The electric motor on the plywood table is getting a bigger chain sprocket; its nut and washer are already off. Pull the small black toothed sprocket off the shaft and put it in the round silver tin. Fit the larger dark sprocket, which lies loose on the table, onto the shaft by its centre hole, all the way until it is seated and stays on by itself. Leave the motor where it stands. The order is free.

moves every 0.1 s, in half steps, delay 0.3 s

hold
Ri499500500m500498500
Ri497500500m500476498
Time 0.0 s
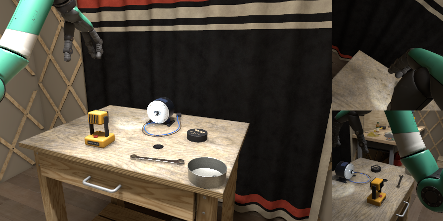C517 R423517479500600500542500591119t521486652i530630654m506630655

Ri494500500m501446482
Ri493500499m502433454
Rm502451448
Rm502478462
hold
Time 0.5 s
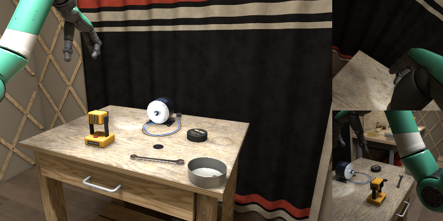C517 R423517479500600500542500591103t521486652i526629653m506590645

Rm501498492
Ri499499500m500500494
R510506500501506502500t500506501i499494500
R524516499502516506500t500511501i500489500m500500498
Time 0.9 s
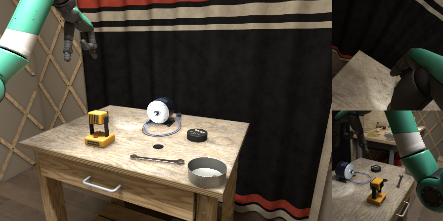C517 R423517479500600500542500591083t521486652i522625654m508555598

R533524497502524509500t500513501i500491499
R536526498504530509500t500513500
R537528499504534509500t500512500i500494499
R539528498504534509500t500513500i500490500
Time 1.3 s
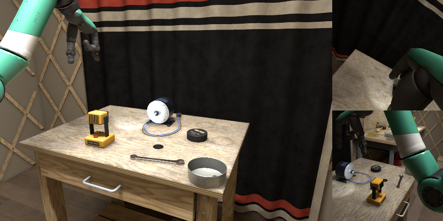C517 R427520479497600501549501587070t522494653i521615656m509555593

R539528498506534508500t500513500i500488500
R539528498506534505500t500511500i500488500
R539528498506534505500t500510500i500488500
R539528498506536505500t500509500i501489500
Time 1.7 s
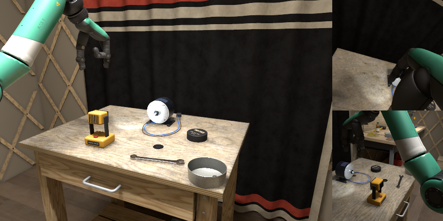C517 R435526479489599506570503572049t522510653i522605655m509554593

R539530498506536505500t500509500i500495500
R540530497505534504500t500498500
R540532497507534502500t500509499i501488498m500500498
R540532497508534501500t500501500i500498500m500500501
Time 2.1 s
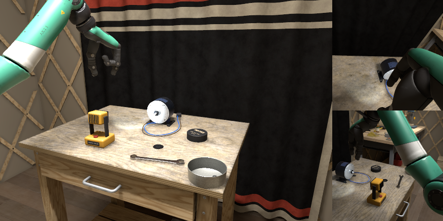C517 R444532479487598514586504551030t522522653i522590655m509554593

R540532497508534501500t500504500m500500501
R542532499507536500500t501509499i501494499m500500499
R543534500509536498500t500501500i500502500m499500500
R543536500510534497500
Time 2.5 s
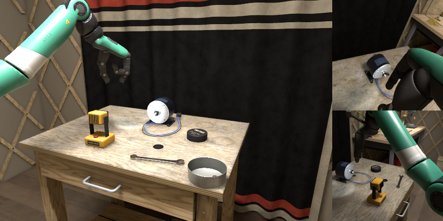C517 R453540479489597523596505526022t522527653i523585654m509554592

R546538501510534497500m500500501
R545540503511534494500
R544542505512534493500
R545544506512532493500
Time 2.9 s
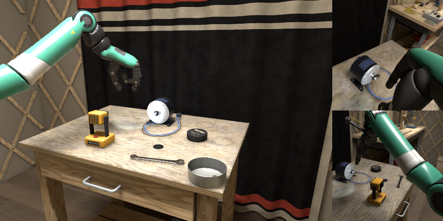C517 R463548479496595532600504500021t522529653i523587654m508554593

R547548509512532493500
R546552515514532492500
R543552520513526490500
R535550523510518493500
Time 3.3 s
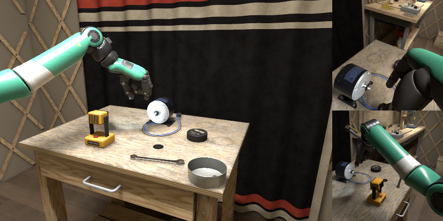C517 R474557481509591540597502474022t522528653i523588654m509554593

R525540523506512495500
R515528524
R506518515
hold
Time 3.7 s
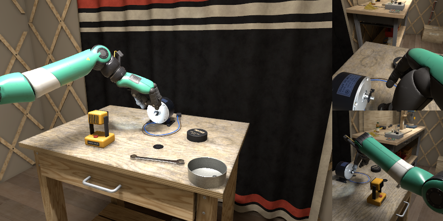C517 R484569485520587544591501458022t522528653i523588654m509554593

hold
hold
R500500503t500501500
R503504508t500504500i500496500
R506508515
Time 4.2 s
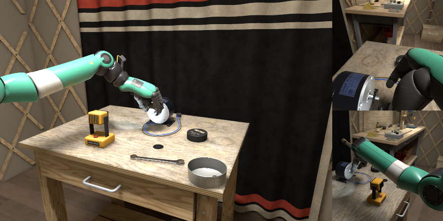C517 R485572488522587545590500457022t522528653i523588654m509554593

R508512521
R508516521t500507499i501494499m500500499
R507516520t499500500i500499500m500500501
R506514515t500505499i501494499m500500499
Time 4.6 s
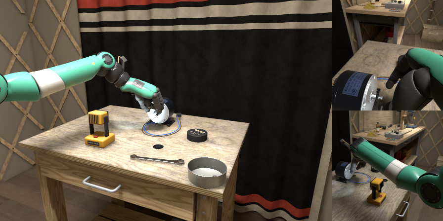C517 R486573491522587545590500457018t522532653i523585654m509554593

R506512511t500497501i500502501m500500501
R503508508
Ri499503501
hold
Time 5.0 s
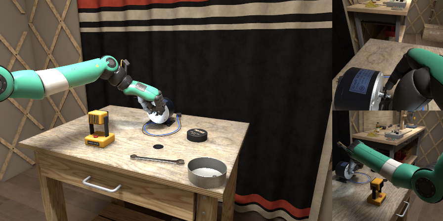C517 R488577494522587545590500457012t522535653i523581654m509554592

R500500500t500504500i500497500
Rt500507500i501494500
hold
Rt500506500i501494500
Rt500506498i501492498m500500499
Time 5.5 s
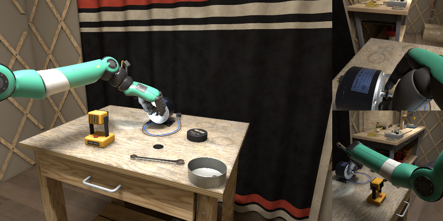C517 R488578495522587545590500457015t522533654i523583655m509554593

Rt502520493i503479493m500500497
Rt503531488i505468487m500499496
Rt503528489i505471488m500500496
Rt503529489i505470488m500500496
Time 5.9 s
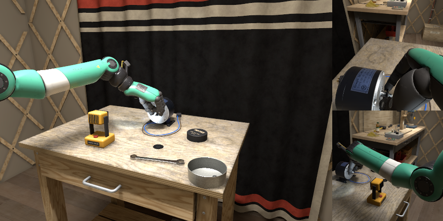C517 R488578495522587545590500457008t521539653i524579655m509554593

Rm500500496
Rt504529489m500500496
hold
Rt504528490i505472489m500500496
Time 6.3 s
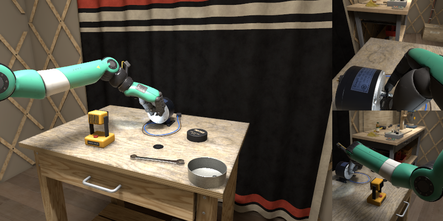C517 R488578495522587545590500457005t521540653i523578655m509554588

Rt504527490m500500496
Rt504526491i505473490
Rm500501497
Ri505474490
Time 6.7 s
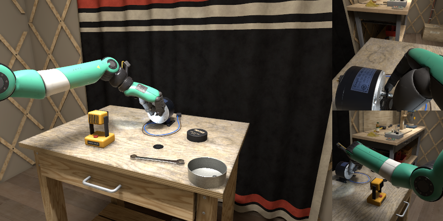C517 R488578495522587545590500457006t521540653i523578655m509554583

hold
Rt503525492i503474491m500501499
R500494500
hold
Rt504524492i504475491
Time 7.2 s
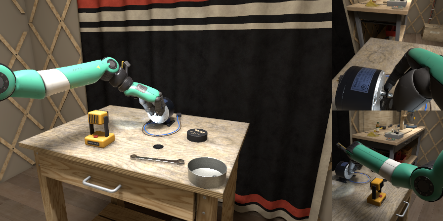C517 R488578495522587545590500457006t521540653i525578655m509555579

Rt504522493i504477492
Rt504520493i504478492
Rt503519494i503479493
R491496482i503480493
R479496448
R474498439t502520493i504479493
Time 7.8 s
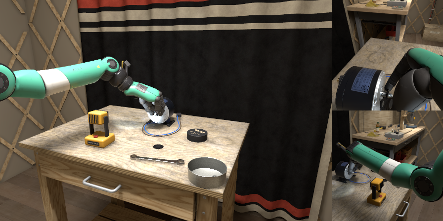C517 R488578495521587545590500457007t521540653i523578655m509556579

R485502464t501510497
Rt501510496i502490496
R498502497t499491503i498509503m500498514
Rt499496502i498505502m500498513
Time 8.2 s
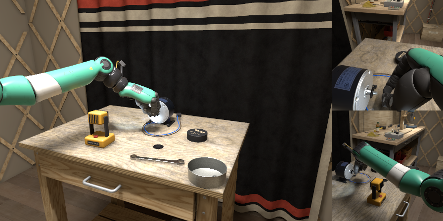C517 R485577486522587545590500457000t523551650i526566651m509556579

Rt499491503i498508503m500499507
Rm500500503
Rm500501502
hold
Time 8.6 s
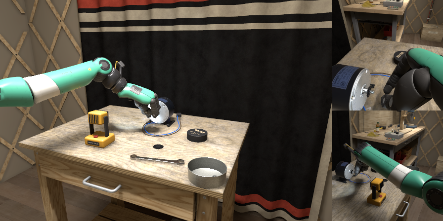C517 R484577485522587545590500457000t522546652i524571654m509554590

hold
hold
R503498508t500495500i499505500
R506496515t500490500i499509500
R508492521
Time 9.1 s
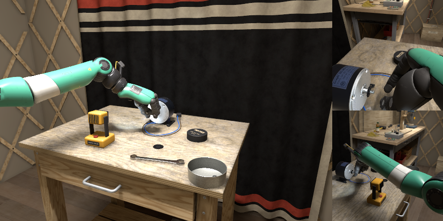C517 R484577485522587545590500457003t522542653i524575655m509555592

R508494524
R508496524500502500500t500498500
R510498523
R510502520
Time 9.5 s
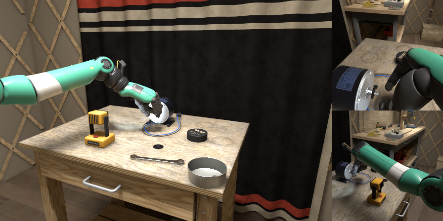C517 R485576488522587545590500457014t521534653i523582655m509555592

R508506517
R503508510
R502506506
hold
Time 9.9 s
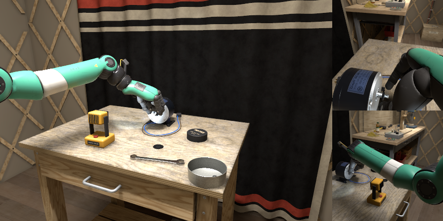C517 R487576494522587545590500456017t521532653i523583655m509555592

hold
R500500500
hold
hold
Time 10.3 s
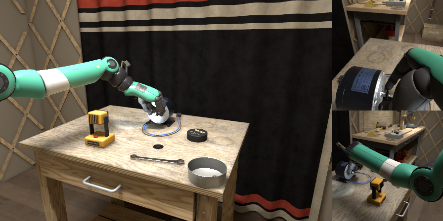C517 R488578495522587545590500456017t521532653i523583655m509555592

hold
hold
R500502500
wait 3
Rt500503500i500498500
R500498500t501508498i501493498m500500498
Rt500504499i500497499m499500500
Rt499500500i500501500
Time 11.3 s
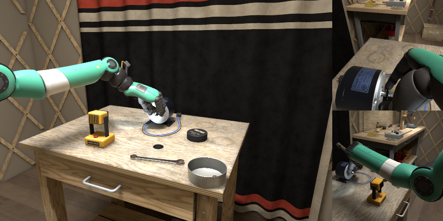C517 R488578495522587545590500456017t521532653i523583655m509555592

Rt500498501
Rt501505499i501495499m500500499
Rt501513497i502487497m501500496
Rt500501501i500502501m500500501
R500498500t500505499i500495499m500500501
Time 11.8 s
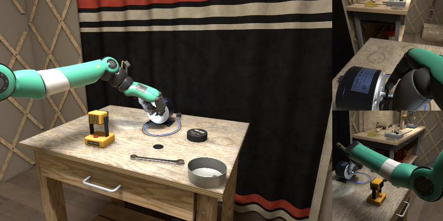C517 R488578495522587545590500456012t521535653i523581654m508555592

Rt502521493i503479493m500500499
Rt504536485i506464485m500500496
Rt504537484i507463483
Rt505538483i507462482m500500496
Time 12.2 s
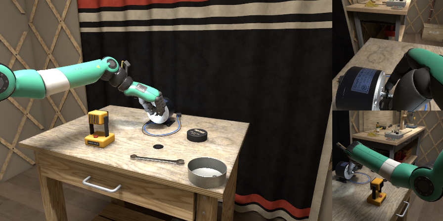C517 R488577495522587545590500456009t522538653i524580655m508555592

Rm500500496
Rm500500496
Rm500500496
hold
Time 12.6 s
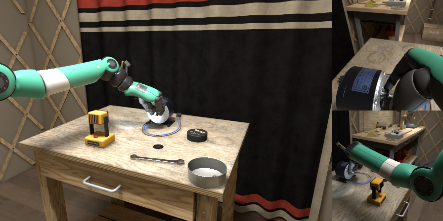C517 R488578495522587545590500456005t521541652i525578654m508555588

Rm500500496
hold
hold
R485500464m500501498
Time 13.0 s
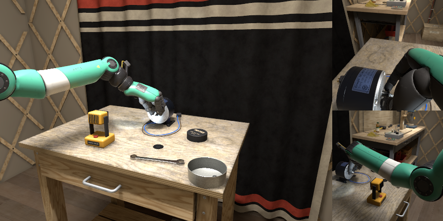C517 R488578496522587545590500456005t521541652i524578654m509555583

R473500435
R478506441t504537483i505470485
R490506477t502524489i504478489
Rt502523490i504478490
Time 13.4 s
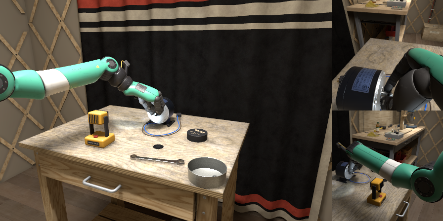C517 R487577494522586545590500456000t523544651i525571652m509555579

R499498498t498489505i498509505m500498515
Rt498495503i498507503m500498514
Rt500508498i501494498m500500508
Rt499494501i499503501m500501503
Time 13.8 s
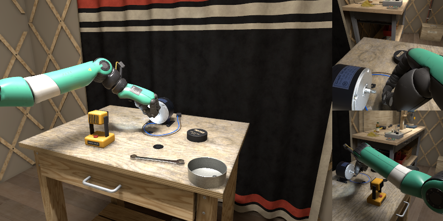C517 R484578486522587545590500456000t524553649i526566651m509556578

Rt499493502
hold
Rt500494502i499506502m500500501
Rt500484503i498519503
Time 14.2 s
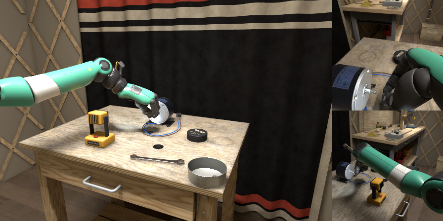C517 R484577486522587545590500456000t522551651i525569653m509554590

Rt500465503i498538502
Rt500452499i498547498
Rt500458496i499538495
hold
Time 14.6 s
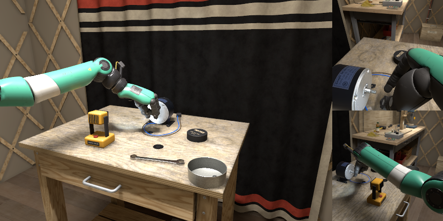C517 R484577486522587545590500456007t521539654i523579656m509554593

hold
hold
hold
R500502500498504501500t500506501i500491502
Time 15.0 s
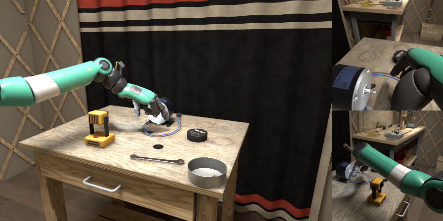C517 R484577486522587545590500456081t521490653i521628653m509554593

R500506500496508505500t500512501i500486502
R500506500495508506500t500516501i500483501
R500506500495508506500t500513500i500487500
R498506501496510505500t500512500i500488500
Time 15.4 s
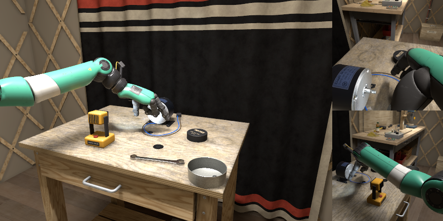C517 R484578486522587544589500455083t521488652i521628653m509554593

R499506498496510505500t500511498i501487491
R499504498496508505500t501513490i502488486
R499504498494508505500t502513484i503489482
R499504498494510505500t503510482i503491488
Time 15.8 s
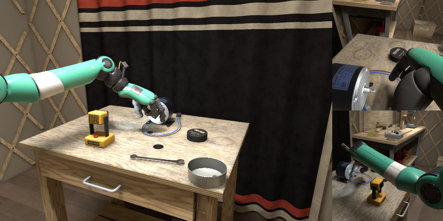C517 R484579486521589540586503449055t521505653i521608654m509554593

R497504500495510504500t502508489i502490495
R496504498495510504500t500510495i501490499
R498504497495510504500t500509499i501495500
R498504497494510505500t500508500i501496500
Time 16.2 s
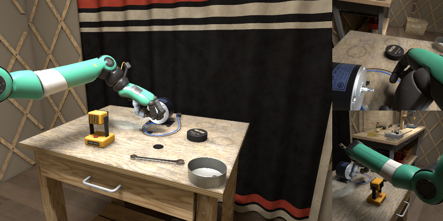C517 R484580485520592535582504443030t524522638i524591636m509554593

R498502497495510504500t500504500i500499500
R498502497495510504500t501498498i501494498m500500499
R498504497495510504500t500497500i499500500m500500501
R499502498495508504500t500499500i500499500m500500501
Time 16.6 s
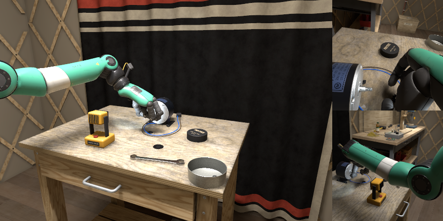C517 R483582484520593530577504436016t524532634i526583635m509554593

R498502497494510502500t500507498i501495498m500500498
R495502496494510502500t500502500i500501500m499500500
R495502496494510502500t500501500m499500500
R498502497494510502500m500500501
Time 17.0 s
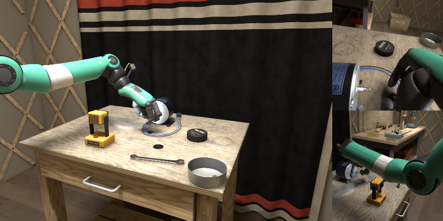C517 R483582483520595525572503431015t524532633i526581635m509554593

R496502495494508502500
R495502494497506502500
R497504492498504501500
R496504491
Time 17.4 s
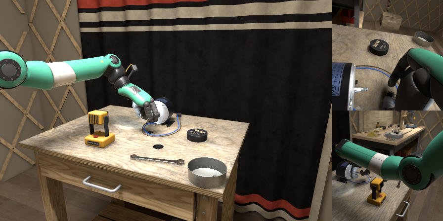C517 R482583482520596519566501425013t524535633i526581635m508554593

R494502492
R495502494
R496502495
hold
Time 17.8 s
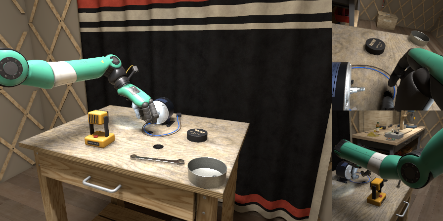C517 R481584480520596517564500423013t524535633i526581635m508554593

hold
hold
R504508495
R510518490
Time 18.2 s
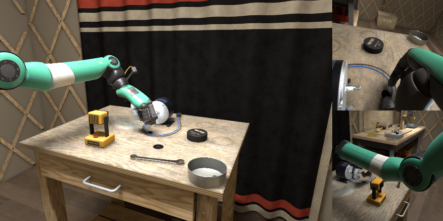C517 R480584479520596517564500423013t524535633i526581635m508554593

R510524487
R509526488
R507524492
R505520496
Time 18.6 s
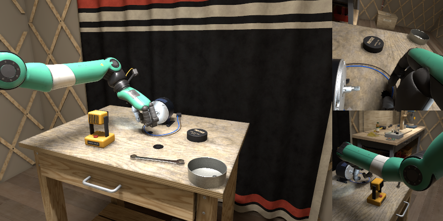C517 R481587478520597517564500423013t524534633i526581635m508554593

R502516499
R500512497
hold
R500502500
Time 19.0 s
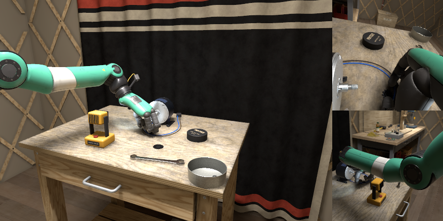C517 R483592476520597517564500423013t524534633i526581635m508554593

Rt500503500i500498500
Rt499505500i500495500
hold
Rt500503500i501495500
Rt500502500i501495500
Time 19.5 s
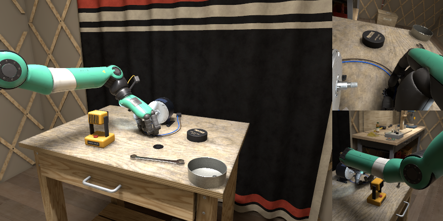C517 R483593476520597517564500423013t525535633i526581635m508554593

Rt500498500i500499500
Rt500502499i500497499m500500498
Rt501504498i501495498m500499496
hold
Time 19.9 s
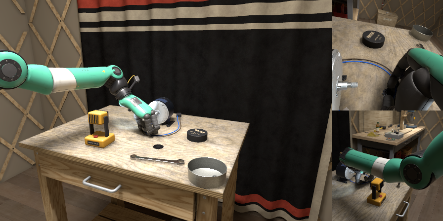C517 R483593476520597517564500423007t524538634i527576636m508554593

Rt500505498m500500496
Rm500500496
Rm500500496
Rm500500496
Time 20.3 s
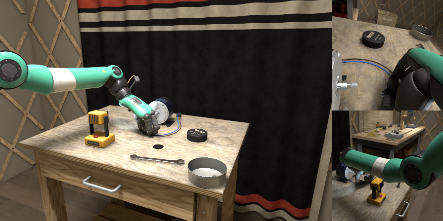C517 R483593476520597517564500423007t525537633i527575636m509554589

hold
Rm500500496
hold
Rm500501497
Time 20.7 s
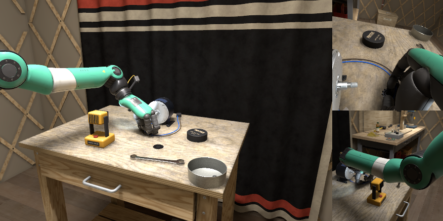C517 R483593476520596517564500423007t524537633i527576636m509554585

hold
hold
R500494500m500501499
R500488500
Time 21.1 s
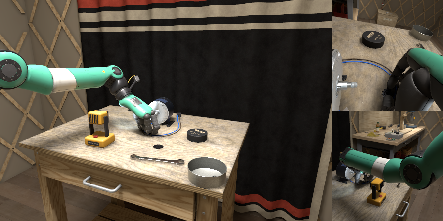C517 R483593476520596517564500423007t524538633i527576636m509555580

R500478500
R500470500
R500460500
R500458500
R500474500
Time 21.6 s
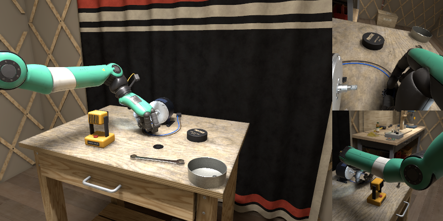C517 R483591476520596517564500423008t524538633i527576636m509556579

R500492500
hold
hold
R498486494
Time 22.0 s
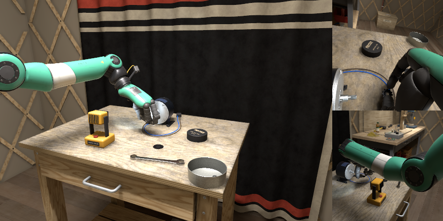C517 R483583476520596517564500423008t524538633i527576636m509556579

R498470484500498503500
R501458472501492504500
R510454460502488503500
R523458440501486502500
R538466424501484502500
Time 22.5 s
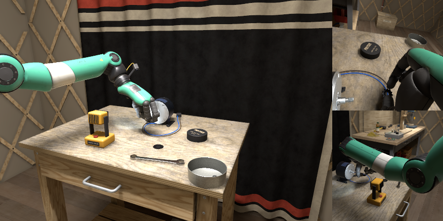C517 R482580475519597517564501424008t524538633i527576636m509556579

R549480415501484502500
R554490412500482500500
R556496412500482497500
R556496412501484494500
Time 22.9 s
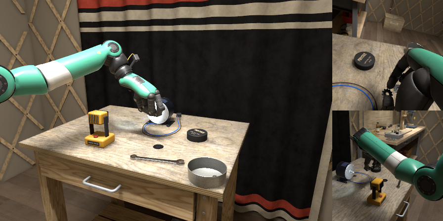C517 R487570462515597520572503431008t524538633i527576636m509556579

R556496412500484493500
R556496412498484491500
R555498413497484490500
R555498413496486488500
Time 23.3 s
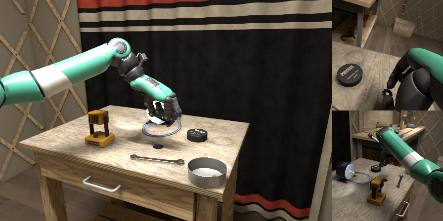C517 R500569442513596523581502442008t524538633i527576636m509556579

R555496413496488488500
R554498416493488488500
R553504417491488484500
R551512419492490483500
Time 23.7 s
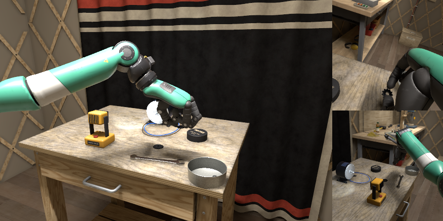C517 R513568423517596523588496452008t524538633i527576636m509556579

R544520429492492486500
R538524444493494488500
R527526459494498489500
R517522472495500494500
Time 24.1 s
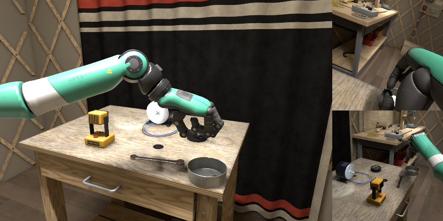C517 R525569404525595519591484461008t524538633i527576636m509556579

R508514487498500497500
hold
R500500503
hold
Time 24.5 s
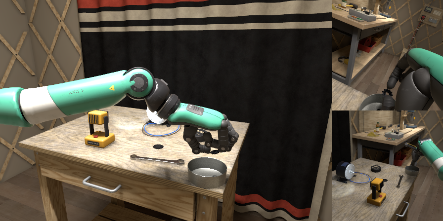C517 R532574394531594516591476465008t524538633i527576636m509556579

hold
hold
R500512500
R500524500
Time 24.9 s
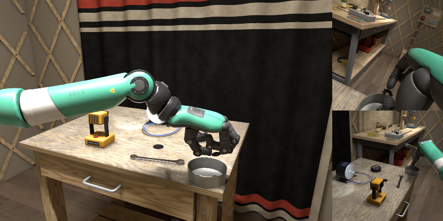C517 R532575393531594516590476465008t524538633i527576636m509556579

R500530500
R498532501
R498530501
R500526500
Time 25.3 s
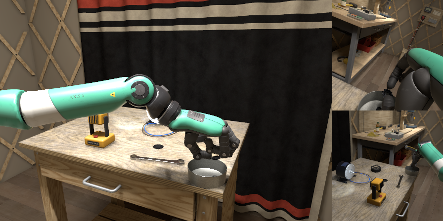C517 R532579393531594516590476465008t524538633i527576636m509556579

R500518500
R499512498t500504499i500496498
R499508498t500501500i500499500
Rt500499500i500501500
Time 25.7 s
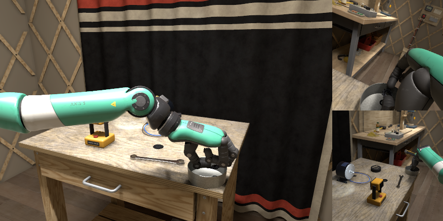C517 R532585393531594516590476465008t524538633i527576636m509556579

Rt500498500i500502500
Rt500497500i500503500
Rt500497500i499505500m500499505
Rt500499500m500498509
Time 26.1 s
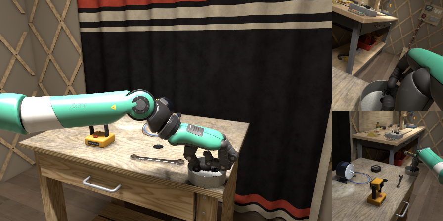C517 R532586393531594516590476465008t524537634i527576636m509556579

Rm500498509
Rm500500507
Rm500501504
hold
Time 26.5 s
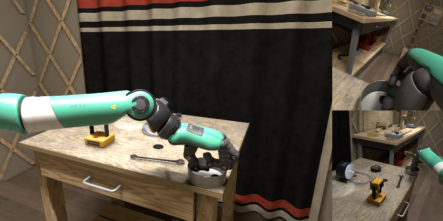C517 R532586393531594516590476465012t524535634i526581636m509554586

hold
R500484500
R500468500
R497454500m500500501
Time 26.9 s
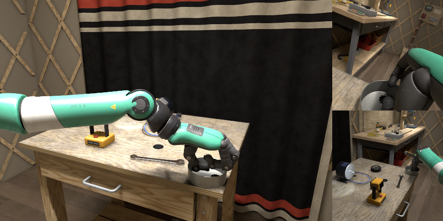C517 R532586393531594516590476465012t524535634i526581636m509554591

R493448498
R493448498m500500502
R495456496
R496474498
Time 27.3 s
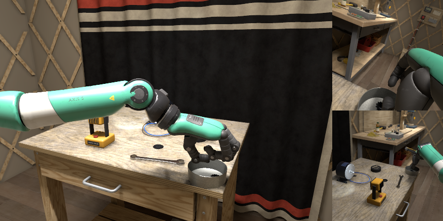C517 R531578393531594516590476465012t524535634i526581636m509554591

hold
hold
hold
R490500513500494507500t501498500i500502500
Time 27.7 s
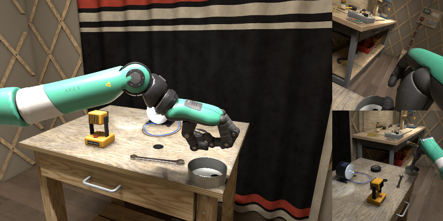C517 R530571393531594516590476465012t524535634i526581636m509554593

R479498528501486514500t500492500i499508499
R473496538500480520500t500489500i498511499
R471496542500476523500i499509500
R471498542501474524500
R469498541503472523500
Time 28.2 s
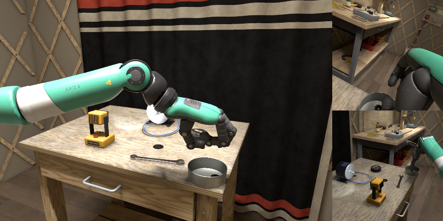C517 R528571396525595517593481470016t524533634i526584636m508554593

R469498541504470522500
R471498542506468521500
R470498540507468520500
R470498540509468518500
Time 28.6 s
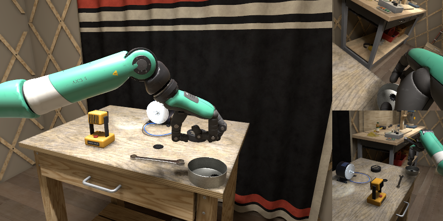C517 R520571405505598520599497489029t524524634i525593636m508554593

R470500540510468517500
R470500540511468514500
R467498540512468513500
R469500541514468512500
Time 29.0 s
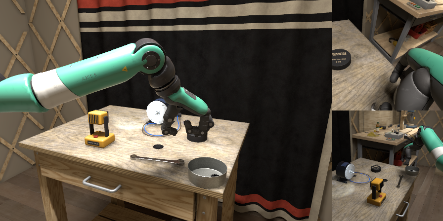C517 R512570415486596523598512514029t524524634i525593636m508554593

R470504540516468508500
R470508540518468507500
R469512539518470507500
R469514539519470506500
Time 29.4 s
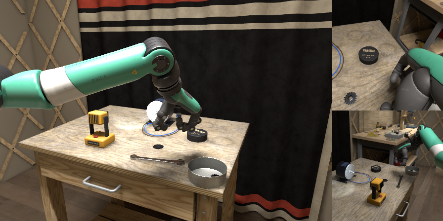C517 R504570424470592526590519539029t524524634i525593636m508554593

R471522535521470502500
R474530532523472500500
R478538527523474500500
R483542520522476499500
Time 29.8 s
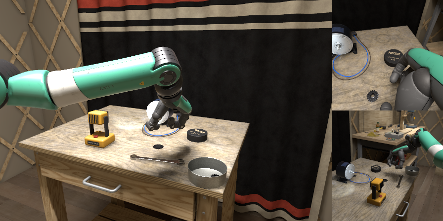C517 R497572433460587529577515562029t524524634i525593636m508554593

R488540514516484498500
R493532508509492498500
R497518502
hold
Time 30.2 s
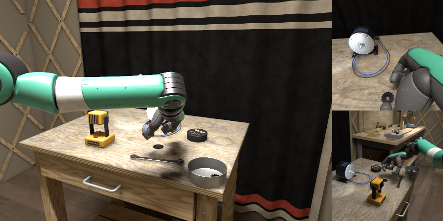C517 R491580439453582534562503578029t524524634i525593636m508554593

hold
R505508506
R508518511
R510522513
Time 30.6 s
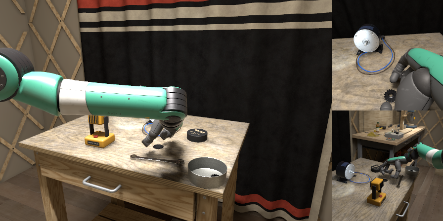C517 R490584441453581535559500580029t524524634i525593636m508554593

R508526511
R506524508
R504520505
R502516503
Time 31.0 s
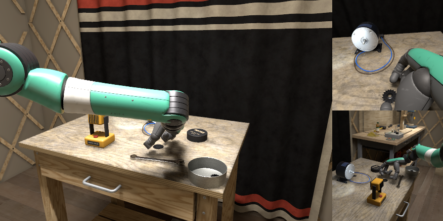C517 R492588442452581535560500580029t524524634i525593636m508554593

R503512500
hold
R499504498
Rt500502500i500498500
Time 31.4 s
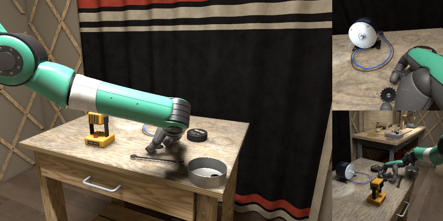C517 R493593444452581535559500580029t524524634i525593636m508554593

Rt500505500i500496500
Ri500495500
Rt500505500i500495500
Ri500495500
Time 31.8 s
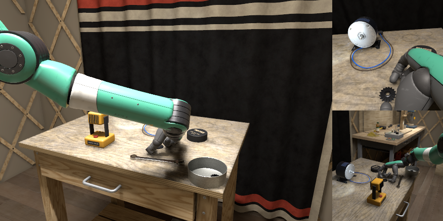C517 R493593444453581535560500580029t524524633i525592635m508554593

Rt499503500i500495500
Ri500495500
Rt499503500i501495500
Rt499503500i501495500
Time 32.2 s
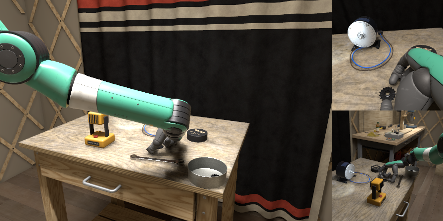C517 R493593444453581535560500580021t525529633i525586635m508554593

Rt499502500i500498500
Rt499501499i500498499m500500499
Rt499503498i500496498m500500496
Rt500505498i501495497
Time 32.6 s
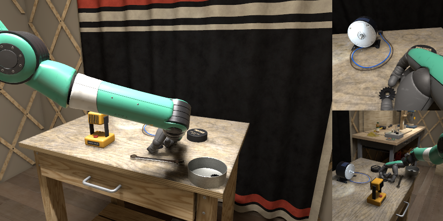C517 R493593444453581535560500580016t525531634i526581636m508554593

Rm500500496
Rm500500496
Rt499504498i501494498m500500496
Rm500500496
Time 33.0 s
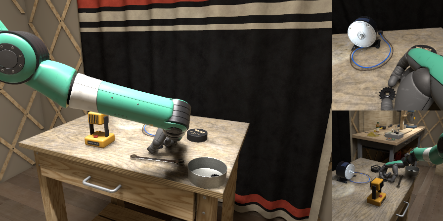C517 R493593444453581535560500580016t525531634i526581635m509555590

hold
Rm500500496
hold
Rm500500496
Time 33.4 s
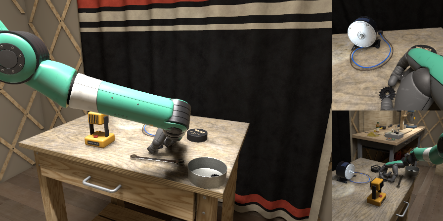C517 R493593444453581535560500580016t525532634i526582635m509555585

hold
Rm500501498
R498496501
R498488501
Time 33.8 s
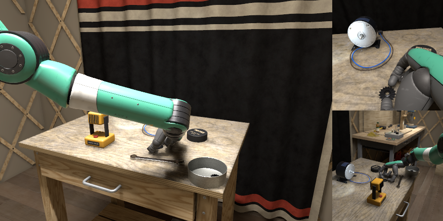C517 R493593444453581535560500580016t525532634i526582635m509555580

R500478500t500502499i501495498
R500470500t500500499i501497499m500500501
R499460498m500500503
R499458498m500499503
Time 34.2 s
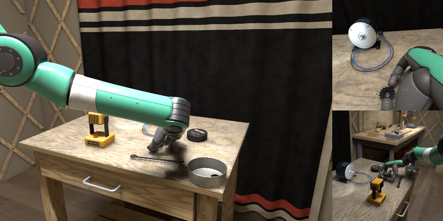C517 R493591444453581535560500580016t525532634i526582636m509556579

R500472500m500499503
Rt500502499i500496498m500500501
Rt500501499i500497498
Ri500497499
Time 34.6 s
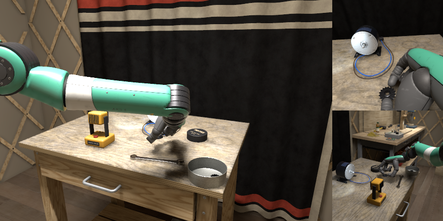C517 R493583444453581535560500580016t525531633i526582636m509555582

R500496500500498500500
R500484503498490491500t500502499i501496499
R499474508500484483500t500503499i501495498m500500499
R497472510499480478500m500500498
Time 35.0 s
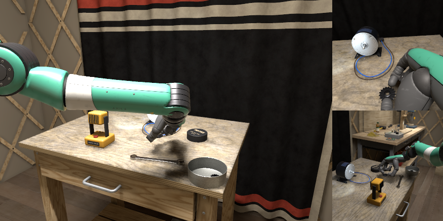C517 R493583444453581535559500580017t525531633i526582635m509555582

R494474509499476476500
R494476512498474474500
R492480513498474474500
R492480513499476476500
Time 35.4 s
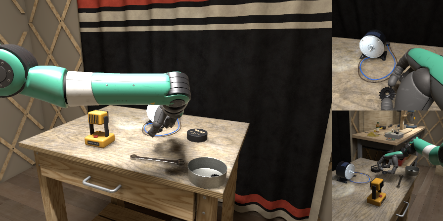C517 R493578445460587528548493587016t525532634i526582636m509555581

R492482516499476476500
R492484519498474474500
R490486520498474474500
R490488520499476476500
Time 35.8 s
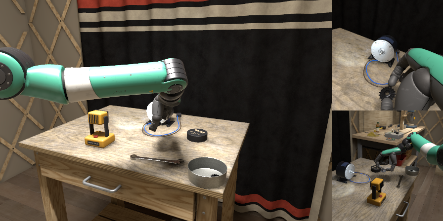C517 R492573448474594521528486595016t525532634i526582636m509555580

R490490520497476477500
R490492520497476477500
R488494521499476476500
R488496521498476474500
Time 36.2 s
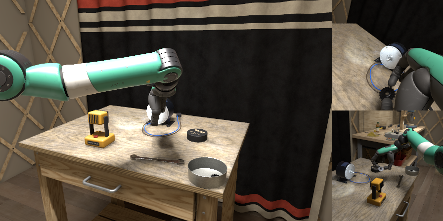C517 R490571452490598516506484599016t525532634i526582636m509555580

R488496521498476474500
R487498522499474476500
R488500521499474476500
R488502521498476474500
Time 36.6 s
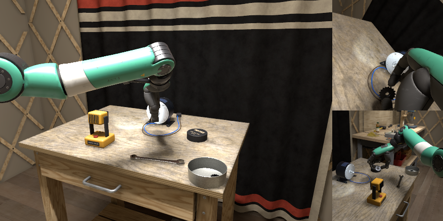C517 R489570457507599514484487598016t525532634i526582636m509555580

R487502520498476474500
R487502520499476476500
R490502520499476476500
R490502520498476474500
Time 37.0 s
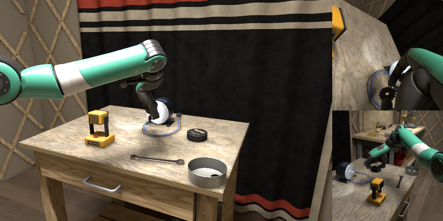C517 R487570461524596516464493593016t525532634i526582636m509555580

R488504521498476474500
R489506518498476474500
R492504519498476474500m500500499
R490504520499474476500
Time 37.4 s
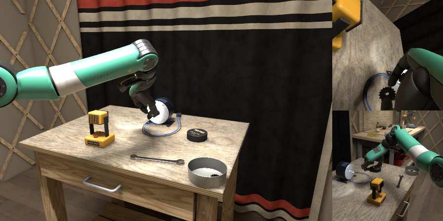C517 R485570466539590521446504584016t525532634i526582636m509555580

R492506519499474476500
R492506519498476474500t500504498i501494498
R492506519498476474500t500503498i500495498
R493508518498476474500
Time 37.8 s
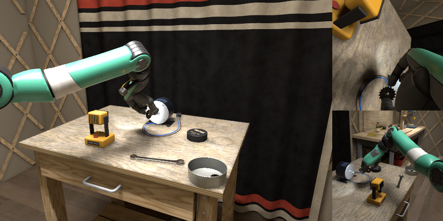C517 R483571471551581529433517572016t525532634i526582636m509555580

R494510519498476474500i501494498
R494510519499476476500
R498510517499476476500
R499512516498476474500
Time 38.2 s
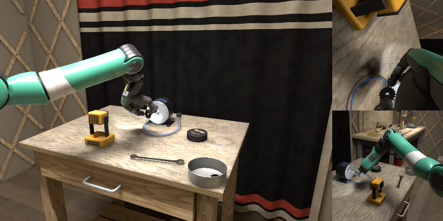C517 R482572475560570539425532558016t525532634i526582636m509555580

R502516516498476474500
R505520516498476474500
R507520520499476476500
R513518530500482483500
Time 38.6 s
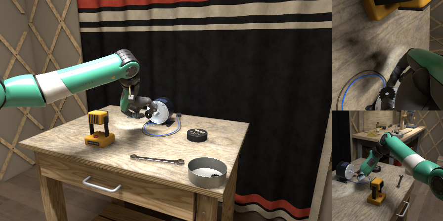C517 R482575480565558550424548543016t525532634i526582636m509555580

R517512540499490488500t500504498i501493497
R514506535t500505498m500501499
R509500526i501492497
R505500514500500500500
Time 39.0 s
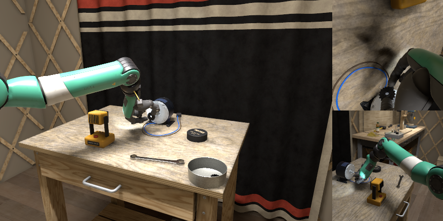C517 R484578486564548560427560531016t525532634i526582636m509555580

Rt500502499i501495498
hold
Rm500500501
hold
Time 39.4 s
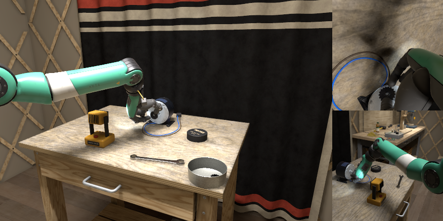C517 R486579491565547560427562530016t525532634i526582636m509556579

R501498502
R501496504500498500500
R501496504
R501500504
R501500504
R502500503
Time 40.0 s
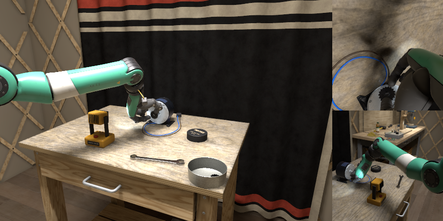C517 R486578492564547561427562529016t526532634i526582636m509556580

R502500503
hold
R500498503
Rt499503498i500495498
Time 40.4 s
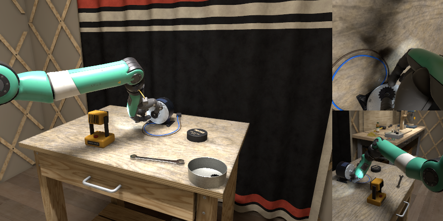C517 R487579492564547561427562529016t526532634i526582636m509556580

R501498502
hold
Rm500499500
R500500500
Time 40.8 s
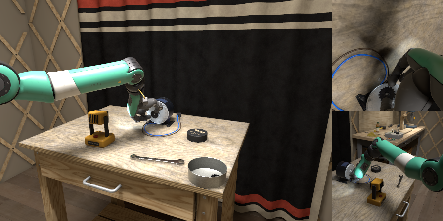C517 R487579493564547561427562529016t526532634i526582636m509556580

R501500504
R508500521
R514500535
Ri501494498
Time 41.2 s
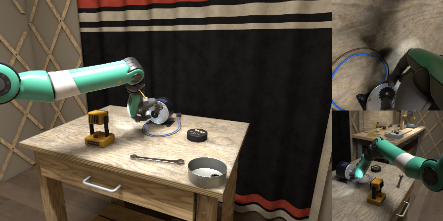C517 R487579493564547561427562529016t525532634i526582636m509555580

R502498503t499504498
Rt499505498i501493499
Rt499506498i501492498m500501499
Rt500507497
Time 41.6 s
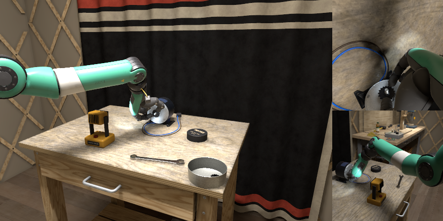C517 R488579497564547561427562529016t526532634i526581635m509555580

Ri502491497
hold
R502500499
R499500496500502500500
R498500494500504500500
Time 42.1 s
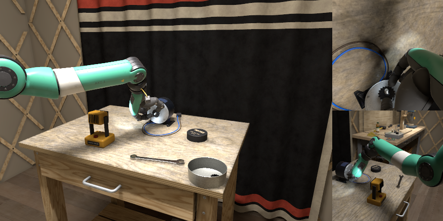C517 R488579497564547561427562529016t525532634i526581635m509556579

R498500494
R498500494t501508496
hold
hold
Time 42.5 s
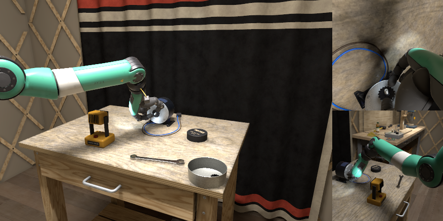C517 R488579497565547560427562530016t524532634i526581636m509556579

R500500493500494500500
R500500493498488501500
R500500493498492501500
hold
hold
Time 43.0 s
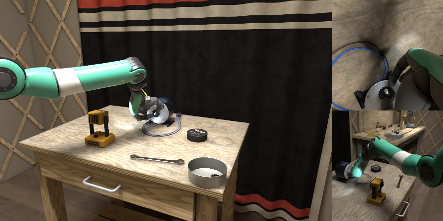C517 R488578497563547562426562528016t524532634i526582636m509556579

R499500496t500504499i500495498
R500500497t500499500i500499500
Ri500501500
Rt500498500i500502500
R500500500t500497500i500503500
Rt500496500i499505500m500500501
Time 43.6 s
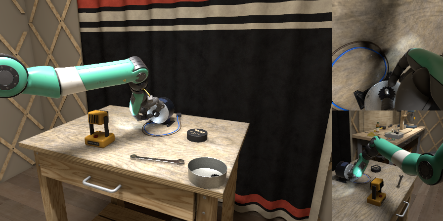C517 R488578497561548563425561526016t524532634i526582636m509556579

Rt500492500i499509499m500499506
R499500498t500495500i499507499m500498509
R495500486m500498509
R488498471t500500499m500500507
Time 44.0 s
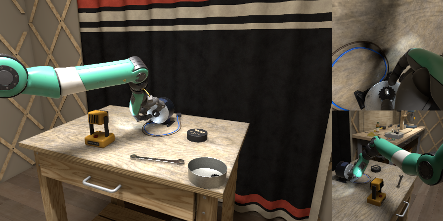C517 R488578497561548563425562526022t524528634i526586637m509556579

R481490454m500500505
R476480445
R479462448m500500502
R483446458
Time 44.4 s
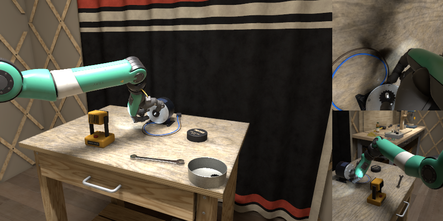C517 R486578492561548563425561526028t524524633i525592636m509554590

R489448468
R492460479
R496478491
hold
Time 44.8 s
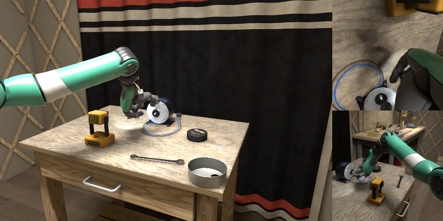C517 R482569481561548563426562526028t524524633i525592636m509554592

hold
R500498500
hold
hold
hold
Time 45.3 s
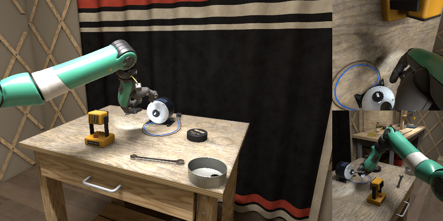C517 R481565479561548563425562526028t524524633i525592636m509554592

hold
hold
hold
hold
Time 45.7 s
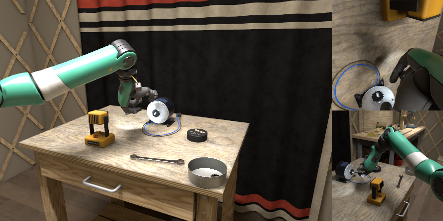C517 R481565479561548563425562526028t524524633i525592636m509554592

hold
hold
hold
hold
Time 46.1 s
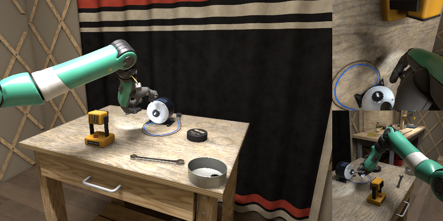C517 R481565479561548563425562526028t524524633i525592636m509554592

done
